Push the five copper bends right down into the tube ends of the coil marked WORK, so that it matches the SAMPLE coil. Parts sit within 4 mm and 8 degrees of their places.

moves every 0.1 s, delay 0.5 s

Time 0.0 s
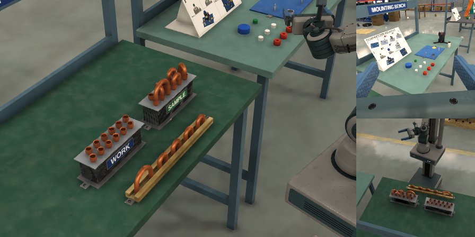C538 R591680618498507600600497502110e666646520

hold
B505500506
B516500520
B531501540
R497501502 B544502556
B550503563
B549503561
B542502552
B529501535
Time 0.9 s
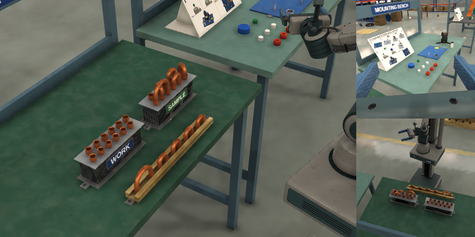C538 R586679619495507600600497506110e664646522

B513500515
R503499499
hold
hold
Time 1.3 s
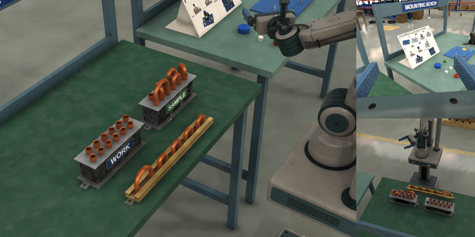C538 R553680620476507597597497524110e648646542

hold
hold
hold
R498504499498501501460
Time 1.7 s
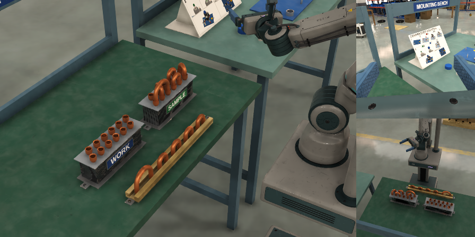C538 R549680620473507596596497527110e645646544

R496510498495502502460
R493519496490503503460
R490527495486504505472
R488531493483505506500
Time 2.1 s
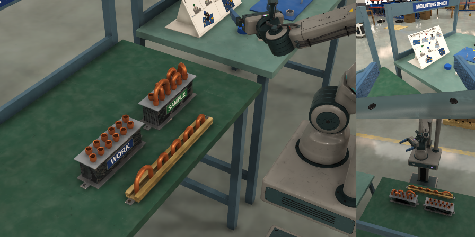C538 R549680620473507596596497527110e645646544

R487533492482506506500
R486535491482506506500
R486535491481505507500
R486535491481505507500
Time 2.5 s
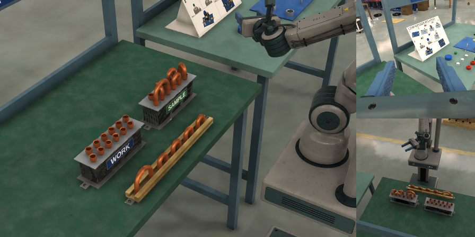C538 R547685619476516596597503524046e643645545

R487534491481505506500
R486534491481506506500
R485534491481506507500
R486534490482505507500
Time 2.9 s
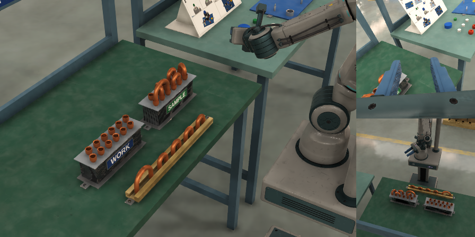C538 R541699615481538591598516513042e633641549

R486534490482505506500
R486533490481505506500
R485533491481506507500
R486533491481506507500
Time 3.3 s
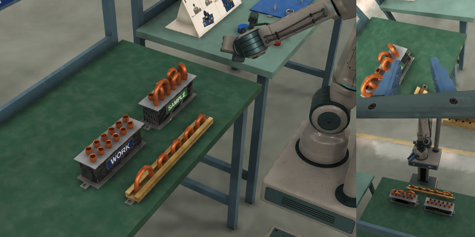C538 R536713612484559579596527499042e624639553

R486534491482505507500
R486533491482505507500
R486533492481505506500
R486532493481505506500
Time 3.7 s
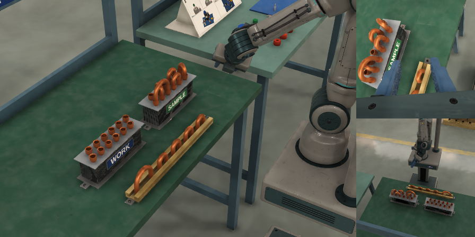C538 R529729607483578560592534482042e613637557

R487531494482505506500
R490526496485505506500
R492521497488504505500
R495514499492502503500
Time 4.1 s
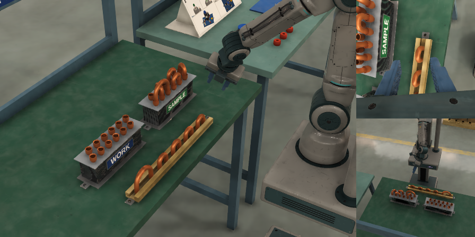C538 R524741604480588542588535468042e606637559

R497509500495501502500
hold
hold
hold
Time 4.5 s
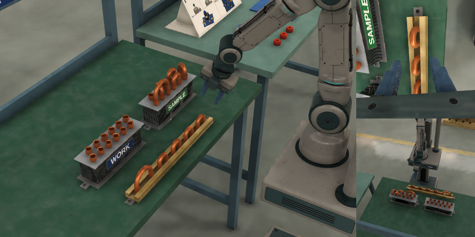C538 R519753602475594522582533453042e595638564

hold
R499506502
R497513506
R494524512
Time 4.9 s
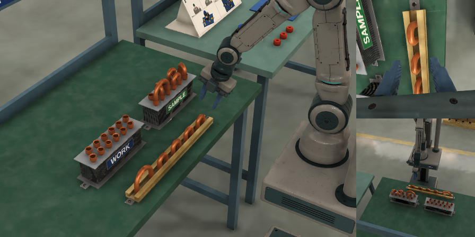C538 R518757602473595517581531450042e591639566

R491532517
R491536517
R491535515499500500500
R492529511
R494523508500500500500
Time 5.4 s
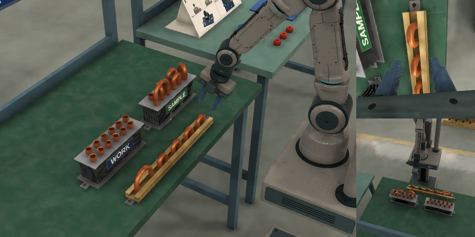C538 R517760603473595517581531450042e589639568

R496516504
R497510501
hold
R500501500
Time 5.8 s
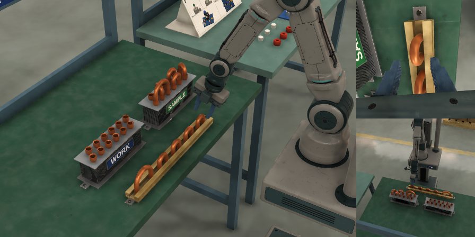C538 R513775610474595516581531450042e574645576

hold
hold
R500500500500500500460
R500500500500500500460
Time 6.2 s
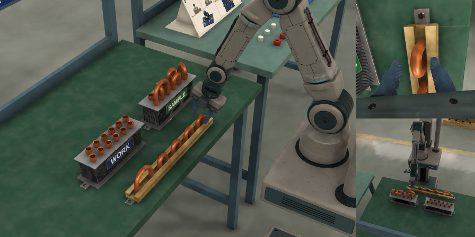C538 R512781611474595516581531450042e567649580

R500500500500500500460
R500500500500500500484
R500499500
R500493500
R499486500
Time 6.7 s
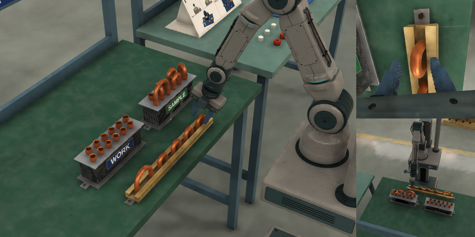C538 R512781611474595516581531450042e567649580

R497480499500498500500
R493479498500495500500
R483478494500489500500
R472478490500484500500
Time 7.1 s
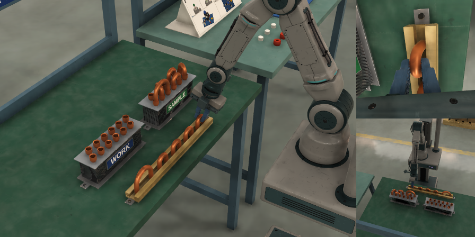C538 R512781611474595516581531450016e567649580

R465479487500481500500
R462480486500480500500
R461481486500480500500
R460481485500480500500
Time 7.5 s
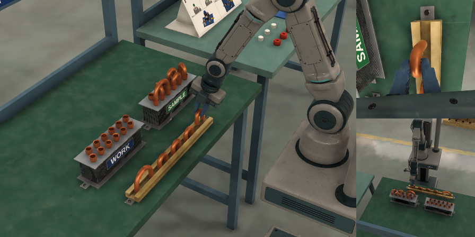C538 R510774611473595515583531453016e572646579

R460482485500480500500
R459483485500480500500
R459484485500480500500
R459485485500480500500e480513509
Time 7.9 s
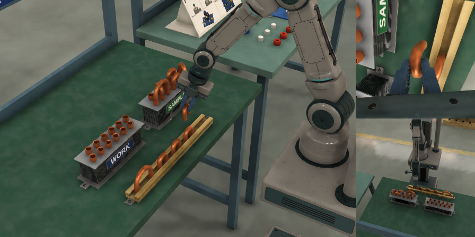C538 R497765606471595508592530475016e573646581

R460485485500480500500e478515508
R460486485499480500500e476518509
R462489486499481500500e476519509
R466492488500484500500e476519508
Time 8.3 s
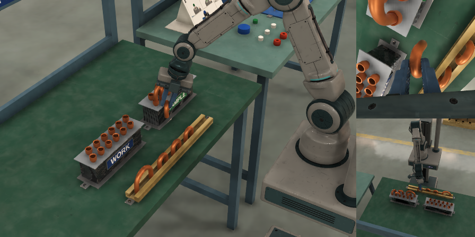C538 R481758599470596500595530502016e568649585

R473497489500487501500
R481501493500491501500
R490506497500495500500
R497508499500498500500
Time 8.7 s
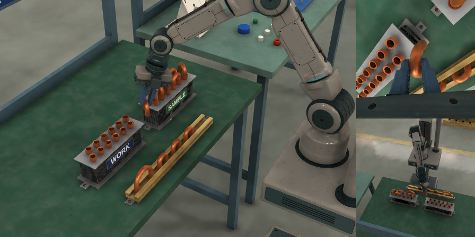C538 R464752593472596492591529529016e559656588

R500506499
hold
hold
hold
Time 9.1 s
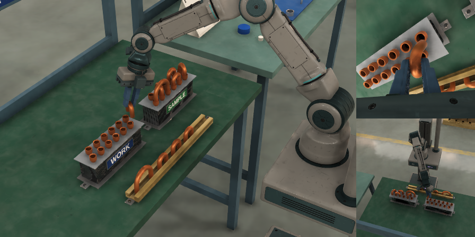C538 R453750588474596486584529546016e551663591

R499502501500500502500
R498504502499501504500
R498506501
R499506501
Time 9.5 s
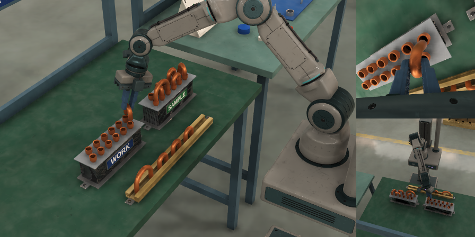C538 R452752588475596486583529548016e549664592

R500507500
R500508500
R500508500
R500509500
R500510500
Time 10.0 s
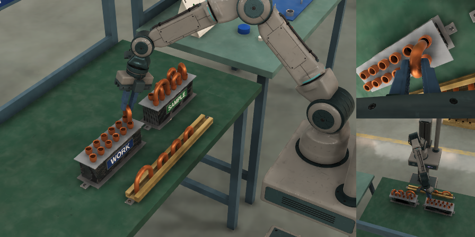C538 R451754588471595485582532547016e549665593

R500509500
hold
hold
hold
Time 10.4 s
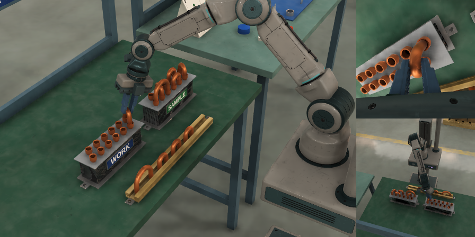C538 R451757588471595485582532547016e549665593

R500502501500500500510
R500502501500500500507
hold
hold
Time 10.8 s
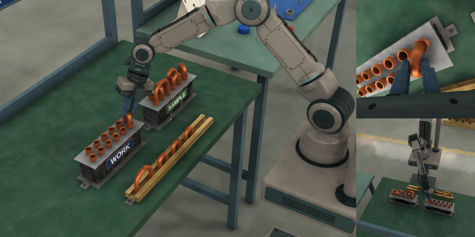C538 R451759588471595485582532547016e548666593

hold
hold
R502493501
R505486502500501500500
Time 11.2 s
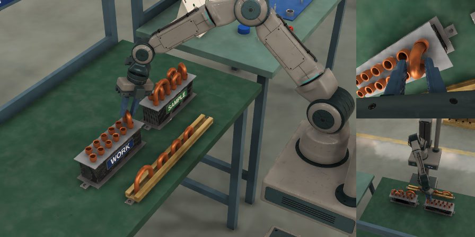C538 R451760588471595485582532547023e548666594

R511482503500505500500
R517484503500510500500
R526489503500515500500
R534496503500519500500
R538503503500520499500
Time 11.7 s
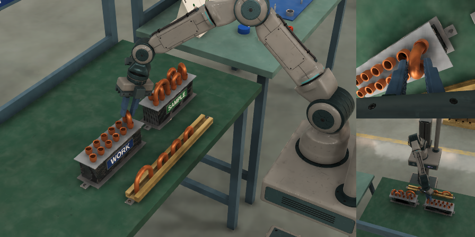C538 R451759589471595485582532547023e549666594

R538507503500520499500
R537510502500520499500
R536511501500520500500
R536513501500520500500
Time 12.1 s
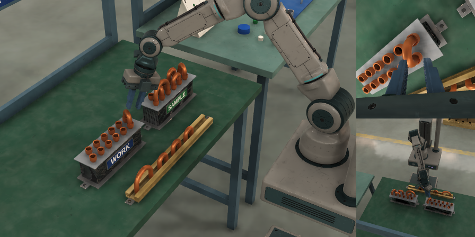C538 R458753590469595489587533536023e556659590

R536514502500520499500
R536515502499520499500
R535516502500520500500
R534518502500520500500
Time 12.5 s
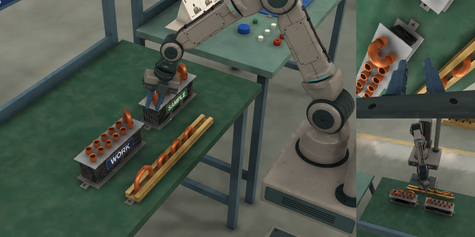C538 R473755591468595498594532509023e565650583

R531519501500519499500
R526517502500516499500
R519515502500513499500
R511512502500509500500
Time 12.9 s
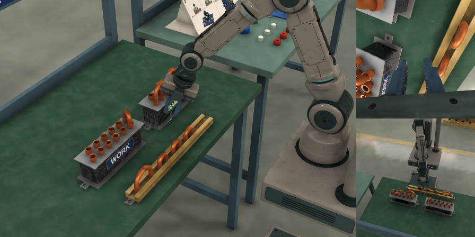C538 R488761592469595506593532482023e571646576

R505509501500505500500
R502505501
R501501501500501499500
hold
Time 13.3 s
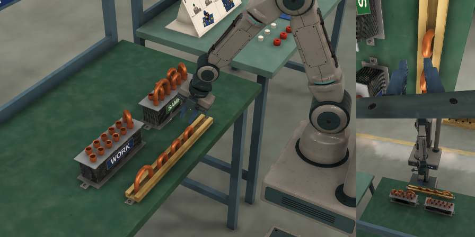C538 R501768593471595514585532458023e572644570

R500500500500500500500
hold
R500500500
R499501500500500500519
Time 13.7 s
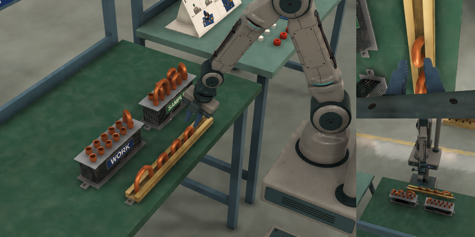C538 R504772593473595517581532451023e570645568

R497505499
R496511500
R495517501
R494520502
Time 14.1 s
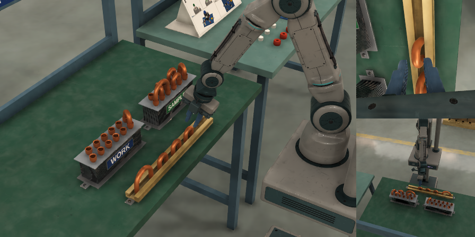C538 R504772593473595517581532450023e570645568

R495516502
R497510502
hold
hold
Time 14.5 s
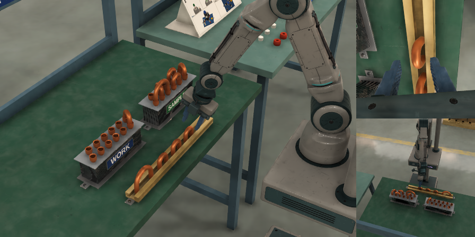C538 R503775593473595517581532451042e566647568

R500500500
hold
R500500500500500500460
R500500500500500500460
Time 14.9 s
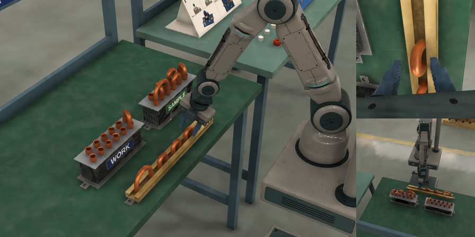C538 R501781594473595517581532450042e561650568

R500500500500500500475
hold
R500499500
R500493500
R499485500
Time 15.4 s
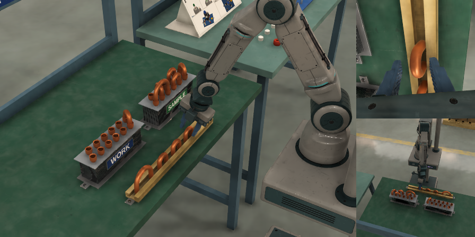C538 R501781594473595517581532451025e561650568

R497479500
R492475499
R480470496
R468465493e506497494
R460464492500499499500e499501493
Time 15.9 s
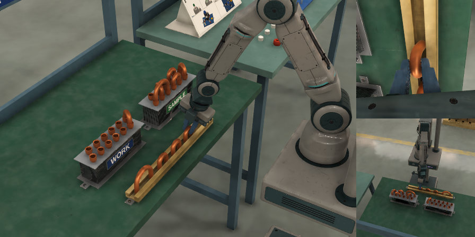C538 R501780594473595517581531451016e562649568

R457465491
R454466491
R452468490
R451471490499500500500
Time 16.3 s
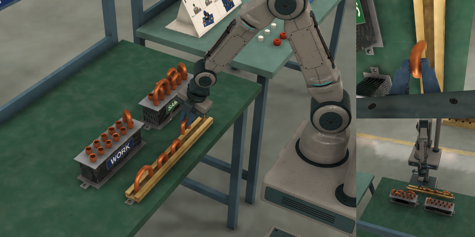C538 R497770593473595517581532450016e568646568

R450473490
R448477490
R447483489500500500500
R451496490
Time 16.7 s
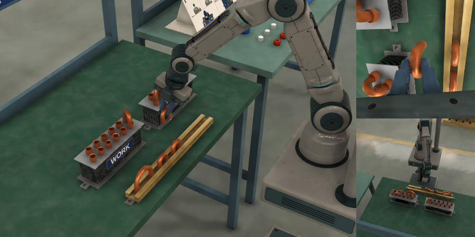C538 R480755590474595517582531451016e566647566

R459508492
R472520495
R485526498
R494523500
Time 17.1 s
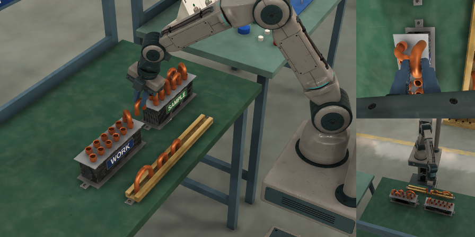C538 R459744585475595516582530451016e555653566

R499515500
R500507500
hold
hold
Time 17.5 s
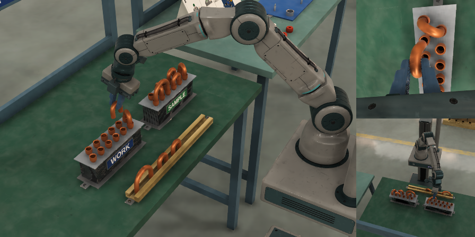C538 R443746581475596516582529451016e542664565

hold
hold
hold
R501502500
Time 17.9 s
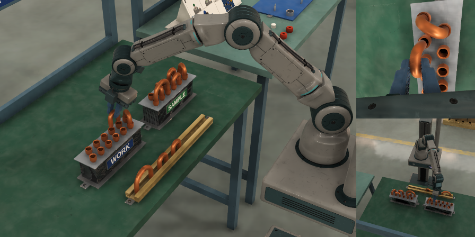C538 R441753581475595516582530451016e539667565

R501504499
R501507499501500501500
R501508499
R501508500
R500508501
R500508501
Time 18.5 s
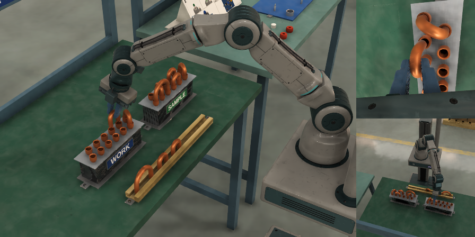C538 R441754581475595516582530451016e539667565

R500507500
hold
hold
R500501500500500499510
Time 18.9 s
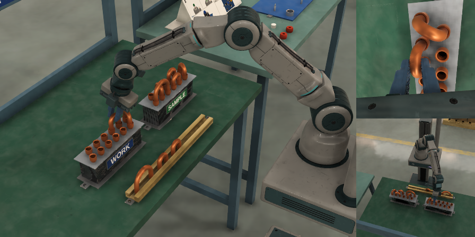C538 R441757581474595517581531451016e538667564

R500501500500500499507
hold
hold
hold
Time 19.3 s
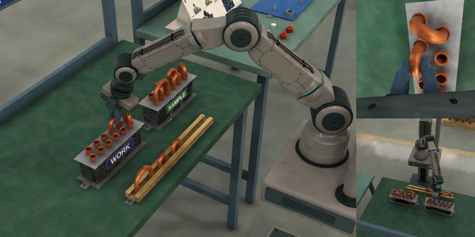C538 R441759581474595517581531451016e538668565

hold
R502494499
R504488498
R509486497
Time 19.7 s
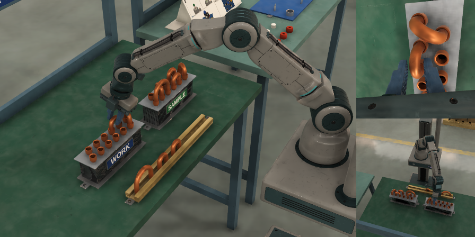C538 R441759581474595517582530451023e537668565

R516489497
R529496495
R542502494500500501500
R550508494
R553512495
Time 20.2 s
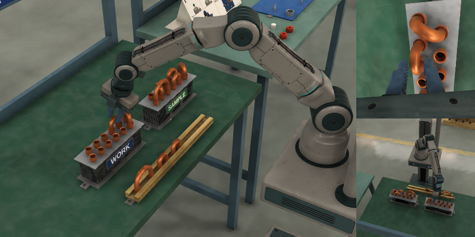C538 R443756580474595517582531451023e540666564

R554516495
R553518495
R551519495
R547520496500501500500
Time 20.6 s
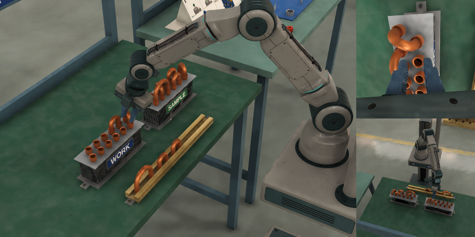C538 R455755578473595517581532451023e547659563

R539520497
R530518498
R517514499
R508510501
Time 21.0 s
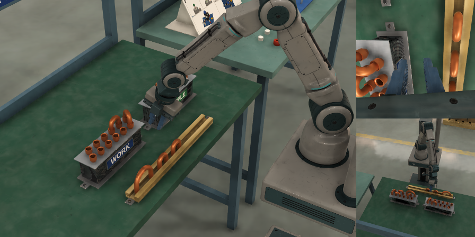C538 R477762576473595516581532451023e560650561

R503506501
hold
hold
hold
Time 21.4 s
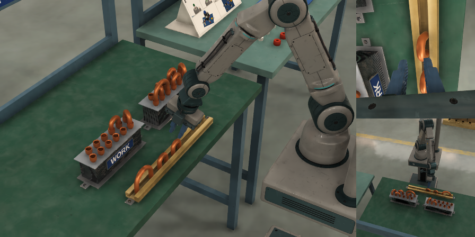C538 R493770575473595517581532450023e565647559

R497505500500500500519
R495511501
R494518502500500499500
R494519504
R496515503
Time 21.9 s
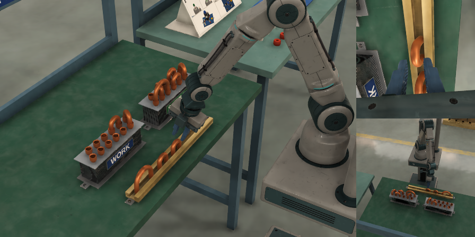C538 R493772576473595517581532451023e565647559

R497510502
hold
hold
hold
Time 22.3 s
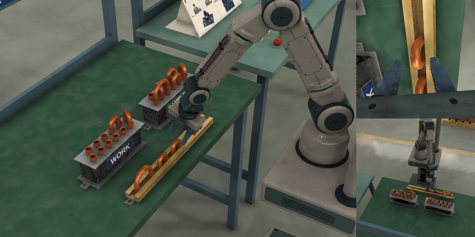C538 R492776576473595517581531451042e560650559

hold
R500500500500500500460
R500500500500500500460
R500500500500500500466
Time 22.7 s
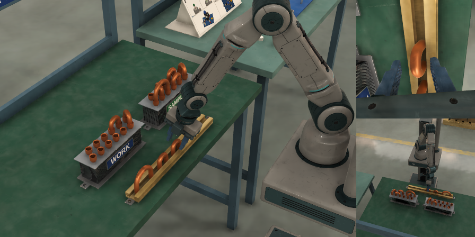C538 R490781577474595517581531451042e556652559

hold
R500499500
R500493500
R500486500
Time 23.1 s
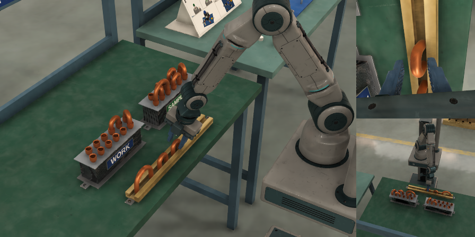C538 R490781577474595517581531451019e556652559

R497479500
R491475499e513492501
R478471498e506496501
R465470497e498501502
R455469497500499499500e490506503
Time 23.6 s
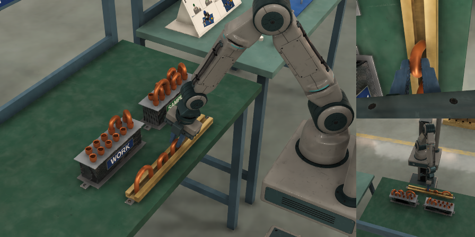C538 R490780577474595517581531451016e557652559

R450471496
R448472495
R448474495
R452478496499500500500
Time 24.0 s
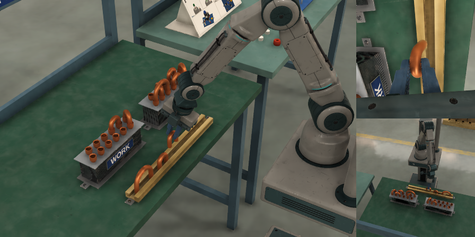C538 R486770576474595517581531451016e561649560

R457483497
R466491498
R475499498
R487505499
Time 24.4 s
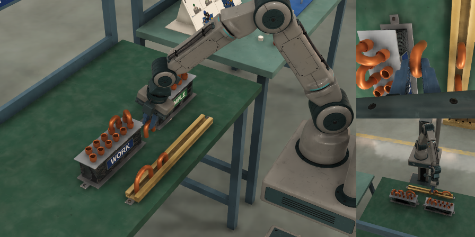C538 R467758574475595516582530451016e555653560

R496508500
R500506500
R500502500500499500500
hold
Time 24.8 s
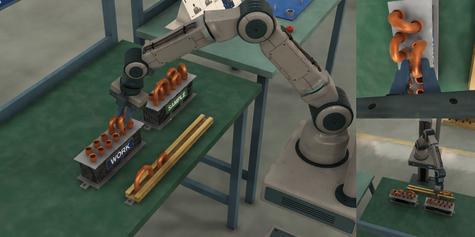C538 R449751573476596516582529451016e545660561

hold
R501502499501500502500
R501505499502500504500
R501507499
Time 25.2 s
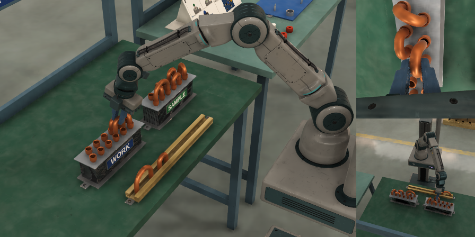C538 R446753572475596516582530451016e542663561

R500507501
R499509501
R500509500
R500508500
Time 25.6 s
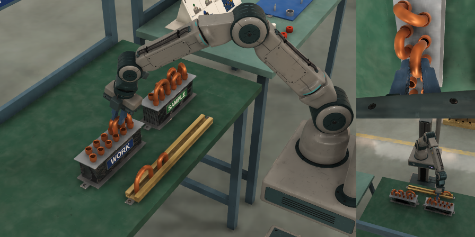C538 R445754572474595516582530452016e542663561

R500507500
hold
hold
hold
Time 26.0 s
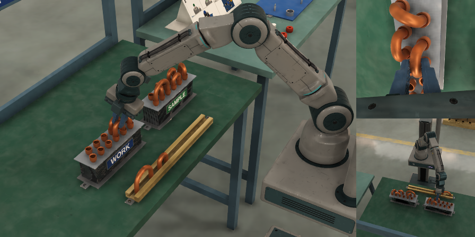C538 R446757572472594517581533452016e542663560

R500502501500500500510
R500502500500500500507
R500502500
hold
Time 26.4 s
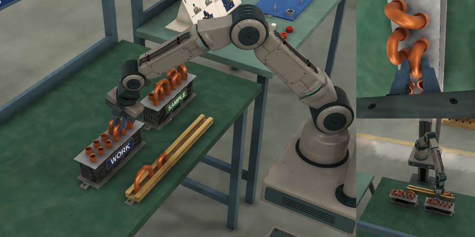C538 R446759572472594517581533452016e541664560

hold
hold
R502494499
R504488498
R509485495
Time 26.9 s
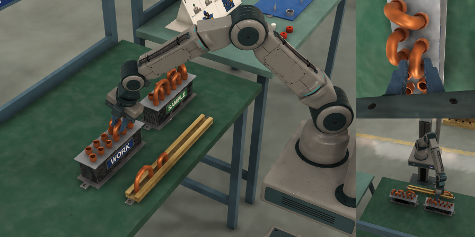C538 R446760572472594517581533452023e541664560

R515488493
R527497489
R538506486500501500500
R546514483
R548519482500501499500
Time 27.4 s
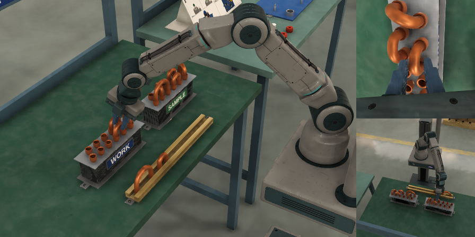C538 R447757572472594517581533452023e543663560

R546522484
R542523485
R535523489
R526521491
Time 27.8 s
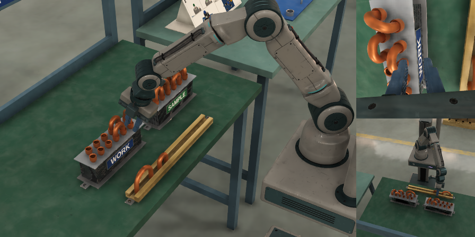C538 R459756567471594517581533452023e550656558

R515516496499501499500
R507511498
R502506500
hold
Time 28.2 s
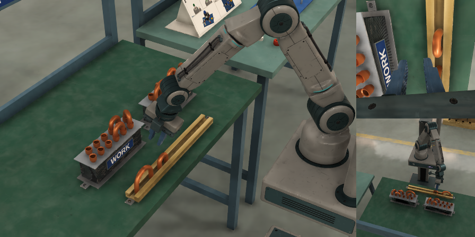C538 R477765560472594517581533451023e559651553

hold
R498506501500500500519
R496512501
R494518502
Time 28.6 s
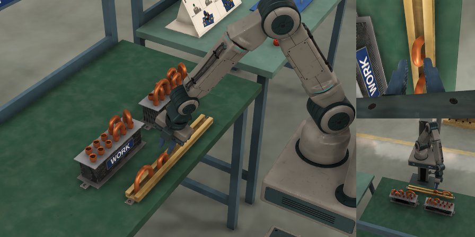C538 R483772559473595517581532450023e559651551

R493519503
R496516503
R497510502
R499504501
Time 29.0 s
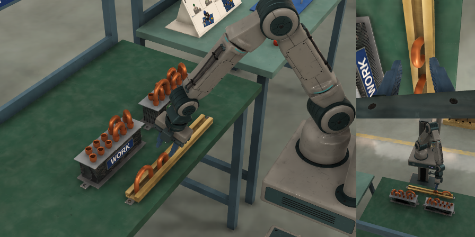C538 R482773559473595517581532450042e558651551

hold
hold
R500500500500499500500
hold
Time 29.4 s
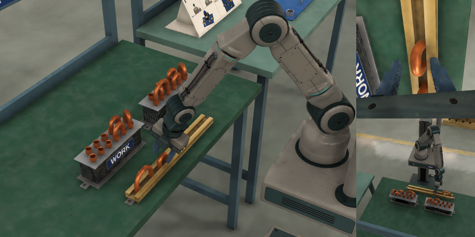C538 R480781560473595517581532450042e552656550

hold
R500500500500500500460
R500500500500500500460
R500500500500500500466
hold
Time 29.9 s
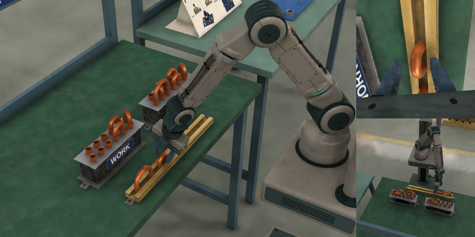C538 R480781560473595517581532451042e551656550

R500498500
R500492500
R500484500
R498474500500495500500
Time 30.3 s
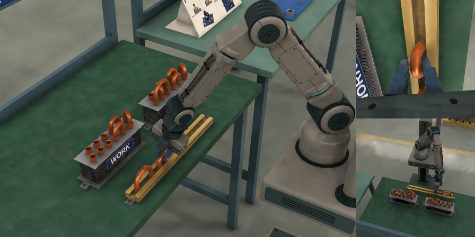C538 R480781560473595517581532451016e551656550

R494466499500489500500
R486463499500484500500e515489517
R478465498500481499500
R471470497500479499500
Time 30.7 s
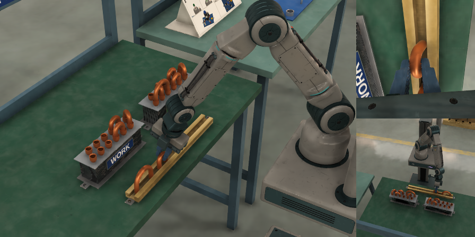C538 R480779560473595517581532451016e552656550

R467473498500479500500
R465477498500480500500
R463479497500480500500
R462482497499480499500
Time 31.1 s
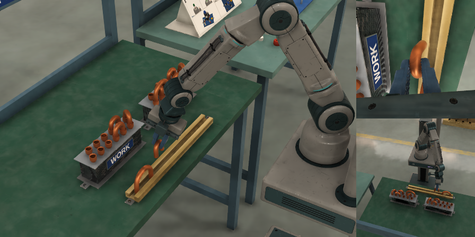C538 R476765559471595512588532465016e559651555

R461484498499480500500
R460487498500480500500
R460490497500480500500
R460495497500480500500
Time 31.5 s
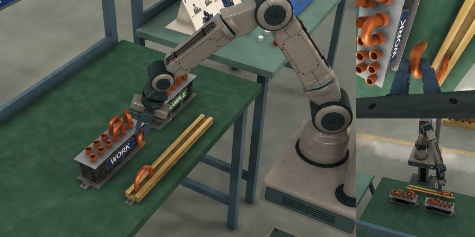C538 R462755558469595504595531493016e557652563

R462499498500481500500
R470506499500484500500
R480512499500488500500
R491513499500493501500
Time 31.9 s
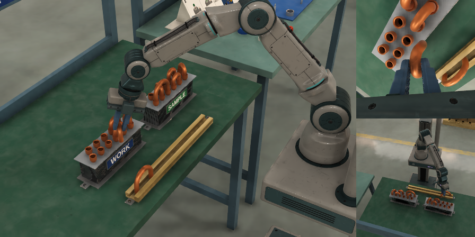C538 R446748557471595495593530520016e547659570

R497510500500497501500
R500506500
hold
hold
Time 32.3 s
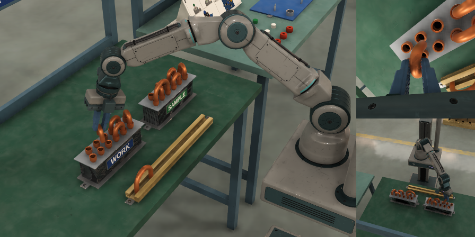C538 R432750556474596488586529543016e535673574

hold
R501502499498500502500
R501505499497500503500
R501506500
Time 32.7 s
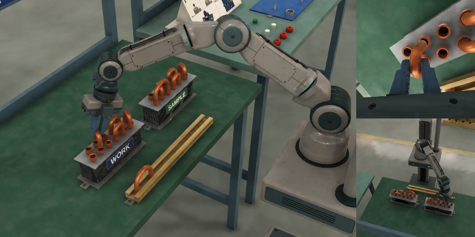C538 R431753556474596487584529547016e532677575

R500507500
R500508500
R500509500
R500509500
R500507500
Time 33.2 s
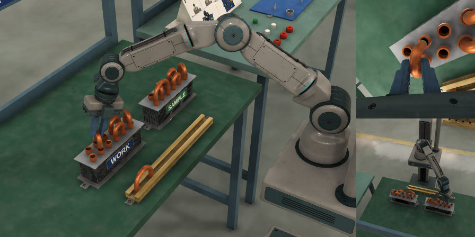C538 R431755556472595485583532546016e533676576

R500504500
hold
hold
R500501500500500500510
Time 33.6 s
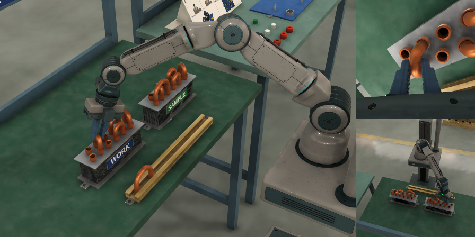C538 R431758556471595485583533546016e532677577

R500501500500500500507
hold
hold
hold
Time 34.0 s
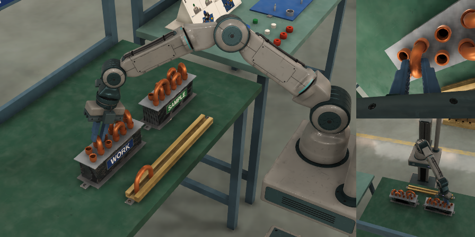C538 R431759556471595485583533546016e532677577

hold
R502493501
R505487502
R509484501500504500500
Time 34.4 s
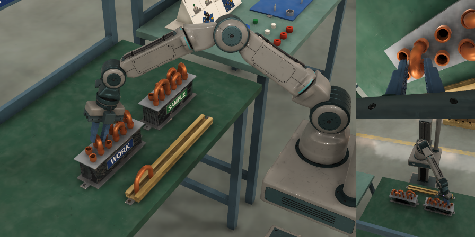C538 R431760556471595485583533546023e532677577

R513487498500509500500
R519492492500514500500
R525496488500517500500
R528499487500520500500
R528501486500520500500
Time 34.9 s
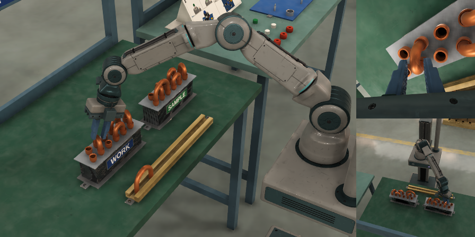C538 R432756556471594485583533545023e533676577

R528503486500520500500
R528504486501520500500
R527505486501521500500
R527507485500521499500
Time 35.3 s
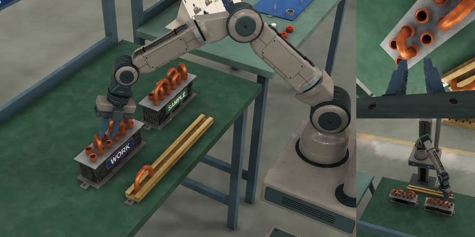C538 R442753552468594492591533523023e542664570

R527509485500520499500
R527510486500520500500
R525512487500520500500
R522514488500519500500
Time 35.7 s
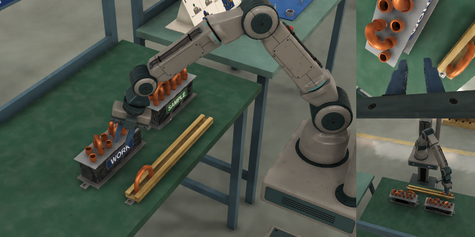C538 R452755547466594501594534500023e548658563

R516516491500517499500
R511516494500514500500e499505480
R505513498500509500500
R502508500500505500500
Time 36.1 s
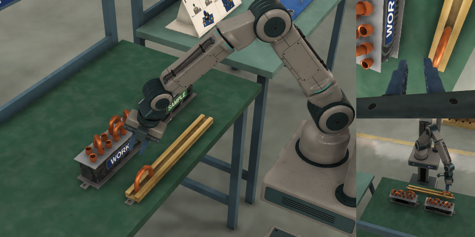C538 R463758541468594510590534473023e554654552

R500503502
R500501501
hold
hold
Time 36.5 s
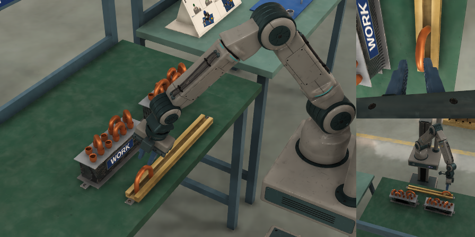C538 R469765538471594517582534453023e555654543

R497505498501500499519
R495511496
R493518497
R494519500
R496516502500501500500
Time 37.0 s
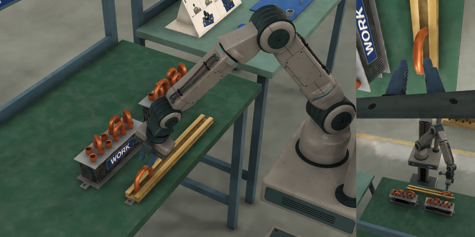C538 R469766538471594517580534451023e554655542

R497510501
hold
R499501500
hold
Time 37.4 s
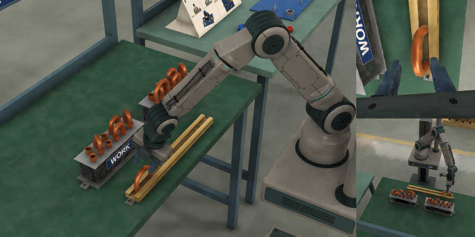C538 R467771537472594518581533451042e551658540

hold
R500500500500500500460
R501499500500500500460
R500499500500500500469
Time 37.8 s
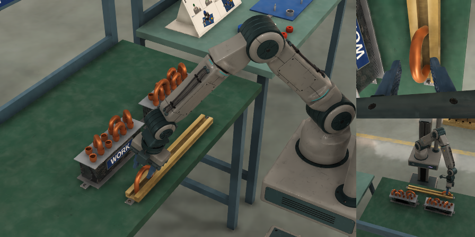C538 R466775537472594519580533451042e548661539

hold
R500497500
R501491500
R500484501
R498478502
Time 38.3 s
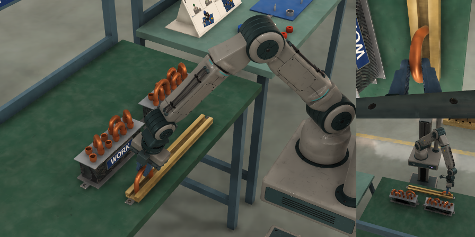C538 R466775537472594519580533451016e548661539

R490474505499500499500
R480470509
R470468514
R464468516499499499500
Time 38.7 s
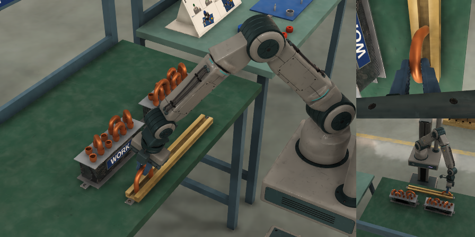C538 R466774537472594519580533451016e549660539

R461470518
R459472519
R461476518499500500500
R466480516
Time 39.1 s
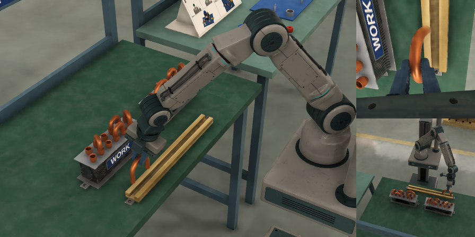C538 R462763539473595518581532450016e550658543

R472488514
R480496510500500500500
R487504505
R494507502
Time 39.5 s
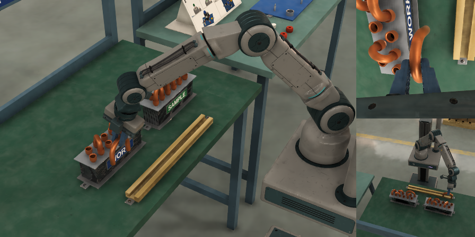C538 R446751546474595517581531451016e543663549

R499506500
R501503500
hold
hold
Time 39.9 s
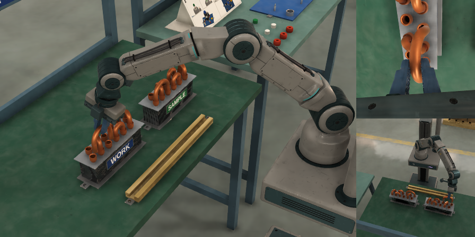C538 R434745552475595516581530450016e535671552

R500503500501500502500
R501506499502499503500
R501507499
R500506500501500501500
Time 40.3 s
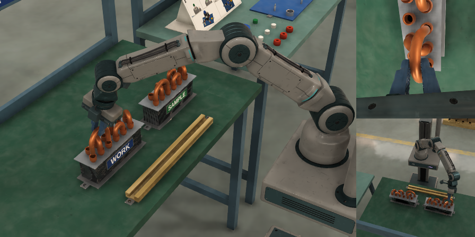C538 R433748552475595516581530450015e534673552

R500508501
R500509501
R500508500
R500506501
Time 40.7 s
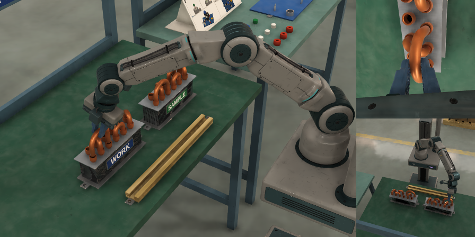C538 R433750551472594518581533452015e535672551

R500504500
hold
hold
R500502501499500500510
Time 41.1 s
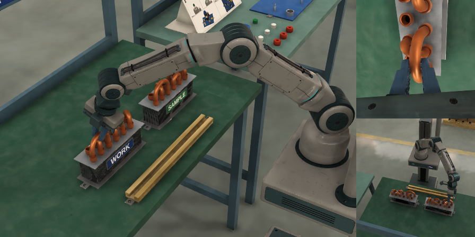C538 R433753552472594518581533451015e534672551

R500500501499500500507
R500499500
hold
hold
hold
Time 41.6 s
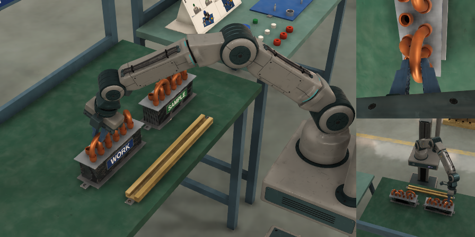C538 R433753552472594518581534451015e534673551

hold
hold
R502494500500500500540
R505486498500500500540
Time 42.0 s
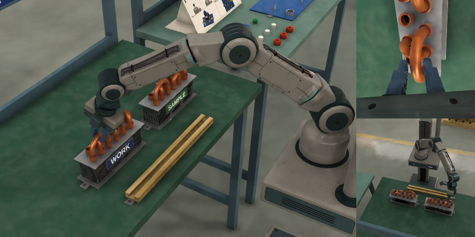C538 R433753552472594517581533451022e534673551

R513474497501500500530
R521467497501500501500
R530465499
R535469502
R534476503500501500500
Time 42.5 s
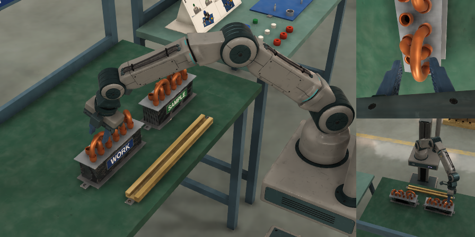C538 R433752552472594517581533451055e534672551

R529483502
R520489501
R512494501501500500500
R506498501
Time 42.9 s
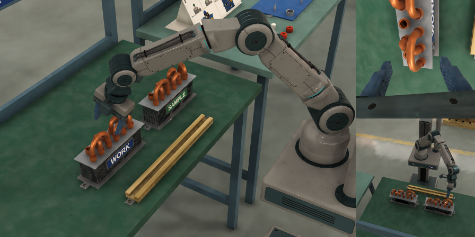C538 R445737551470594518580535451070e547659551

hold
hold
hold
hold
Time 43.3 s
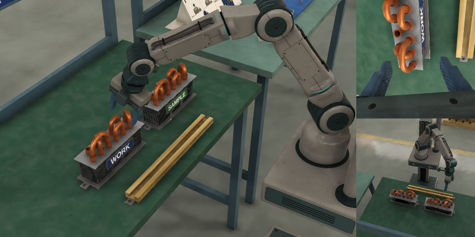C538 R453732552470594518580535451070e555653552

hold
hold
hold
hold
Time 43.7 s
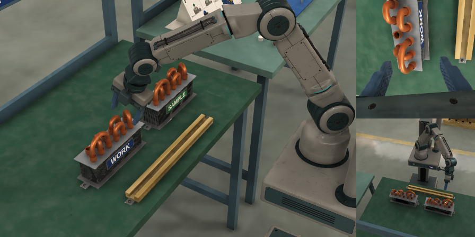C538 R454732552470593519580536451070e556652552

hold
hold
hold
hold
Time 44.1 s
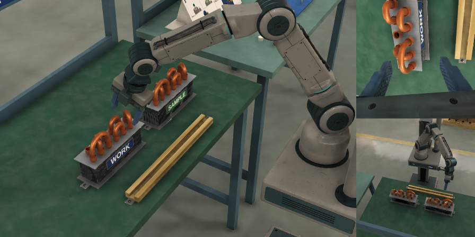C538 R454732552470593519580535451070e556652552

hold
hold
hold
hold
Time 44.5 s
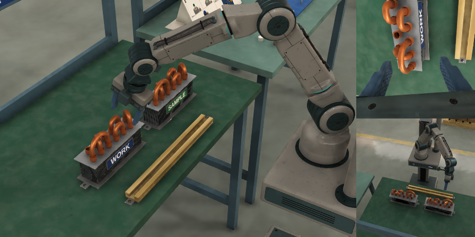C538 R454732552470593519580535451070e556652552

done
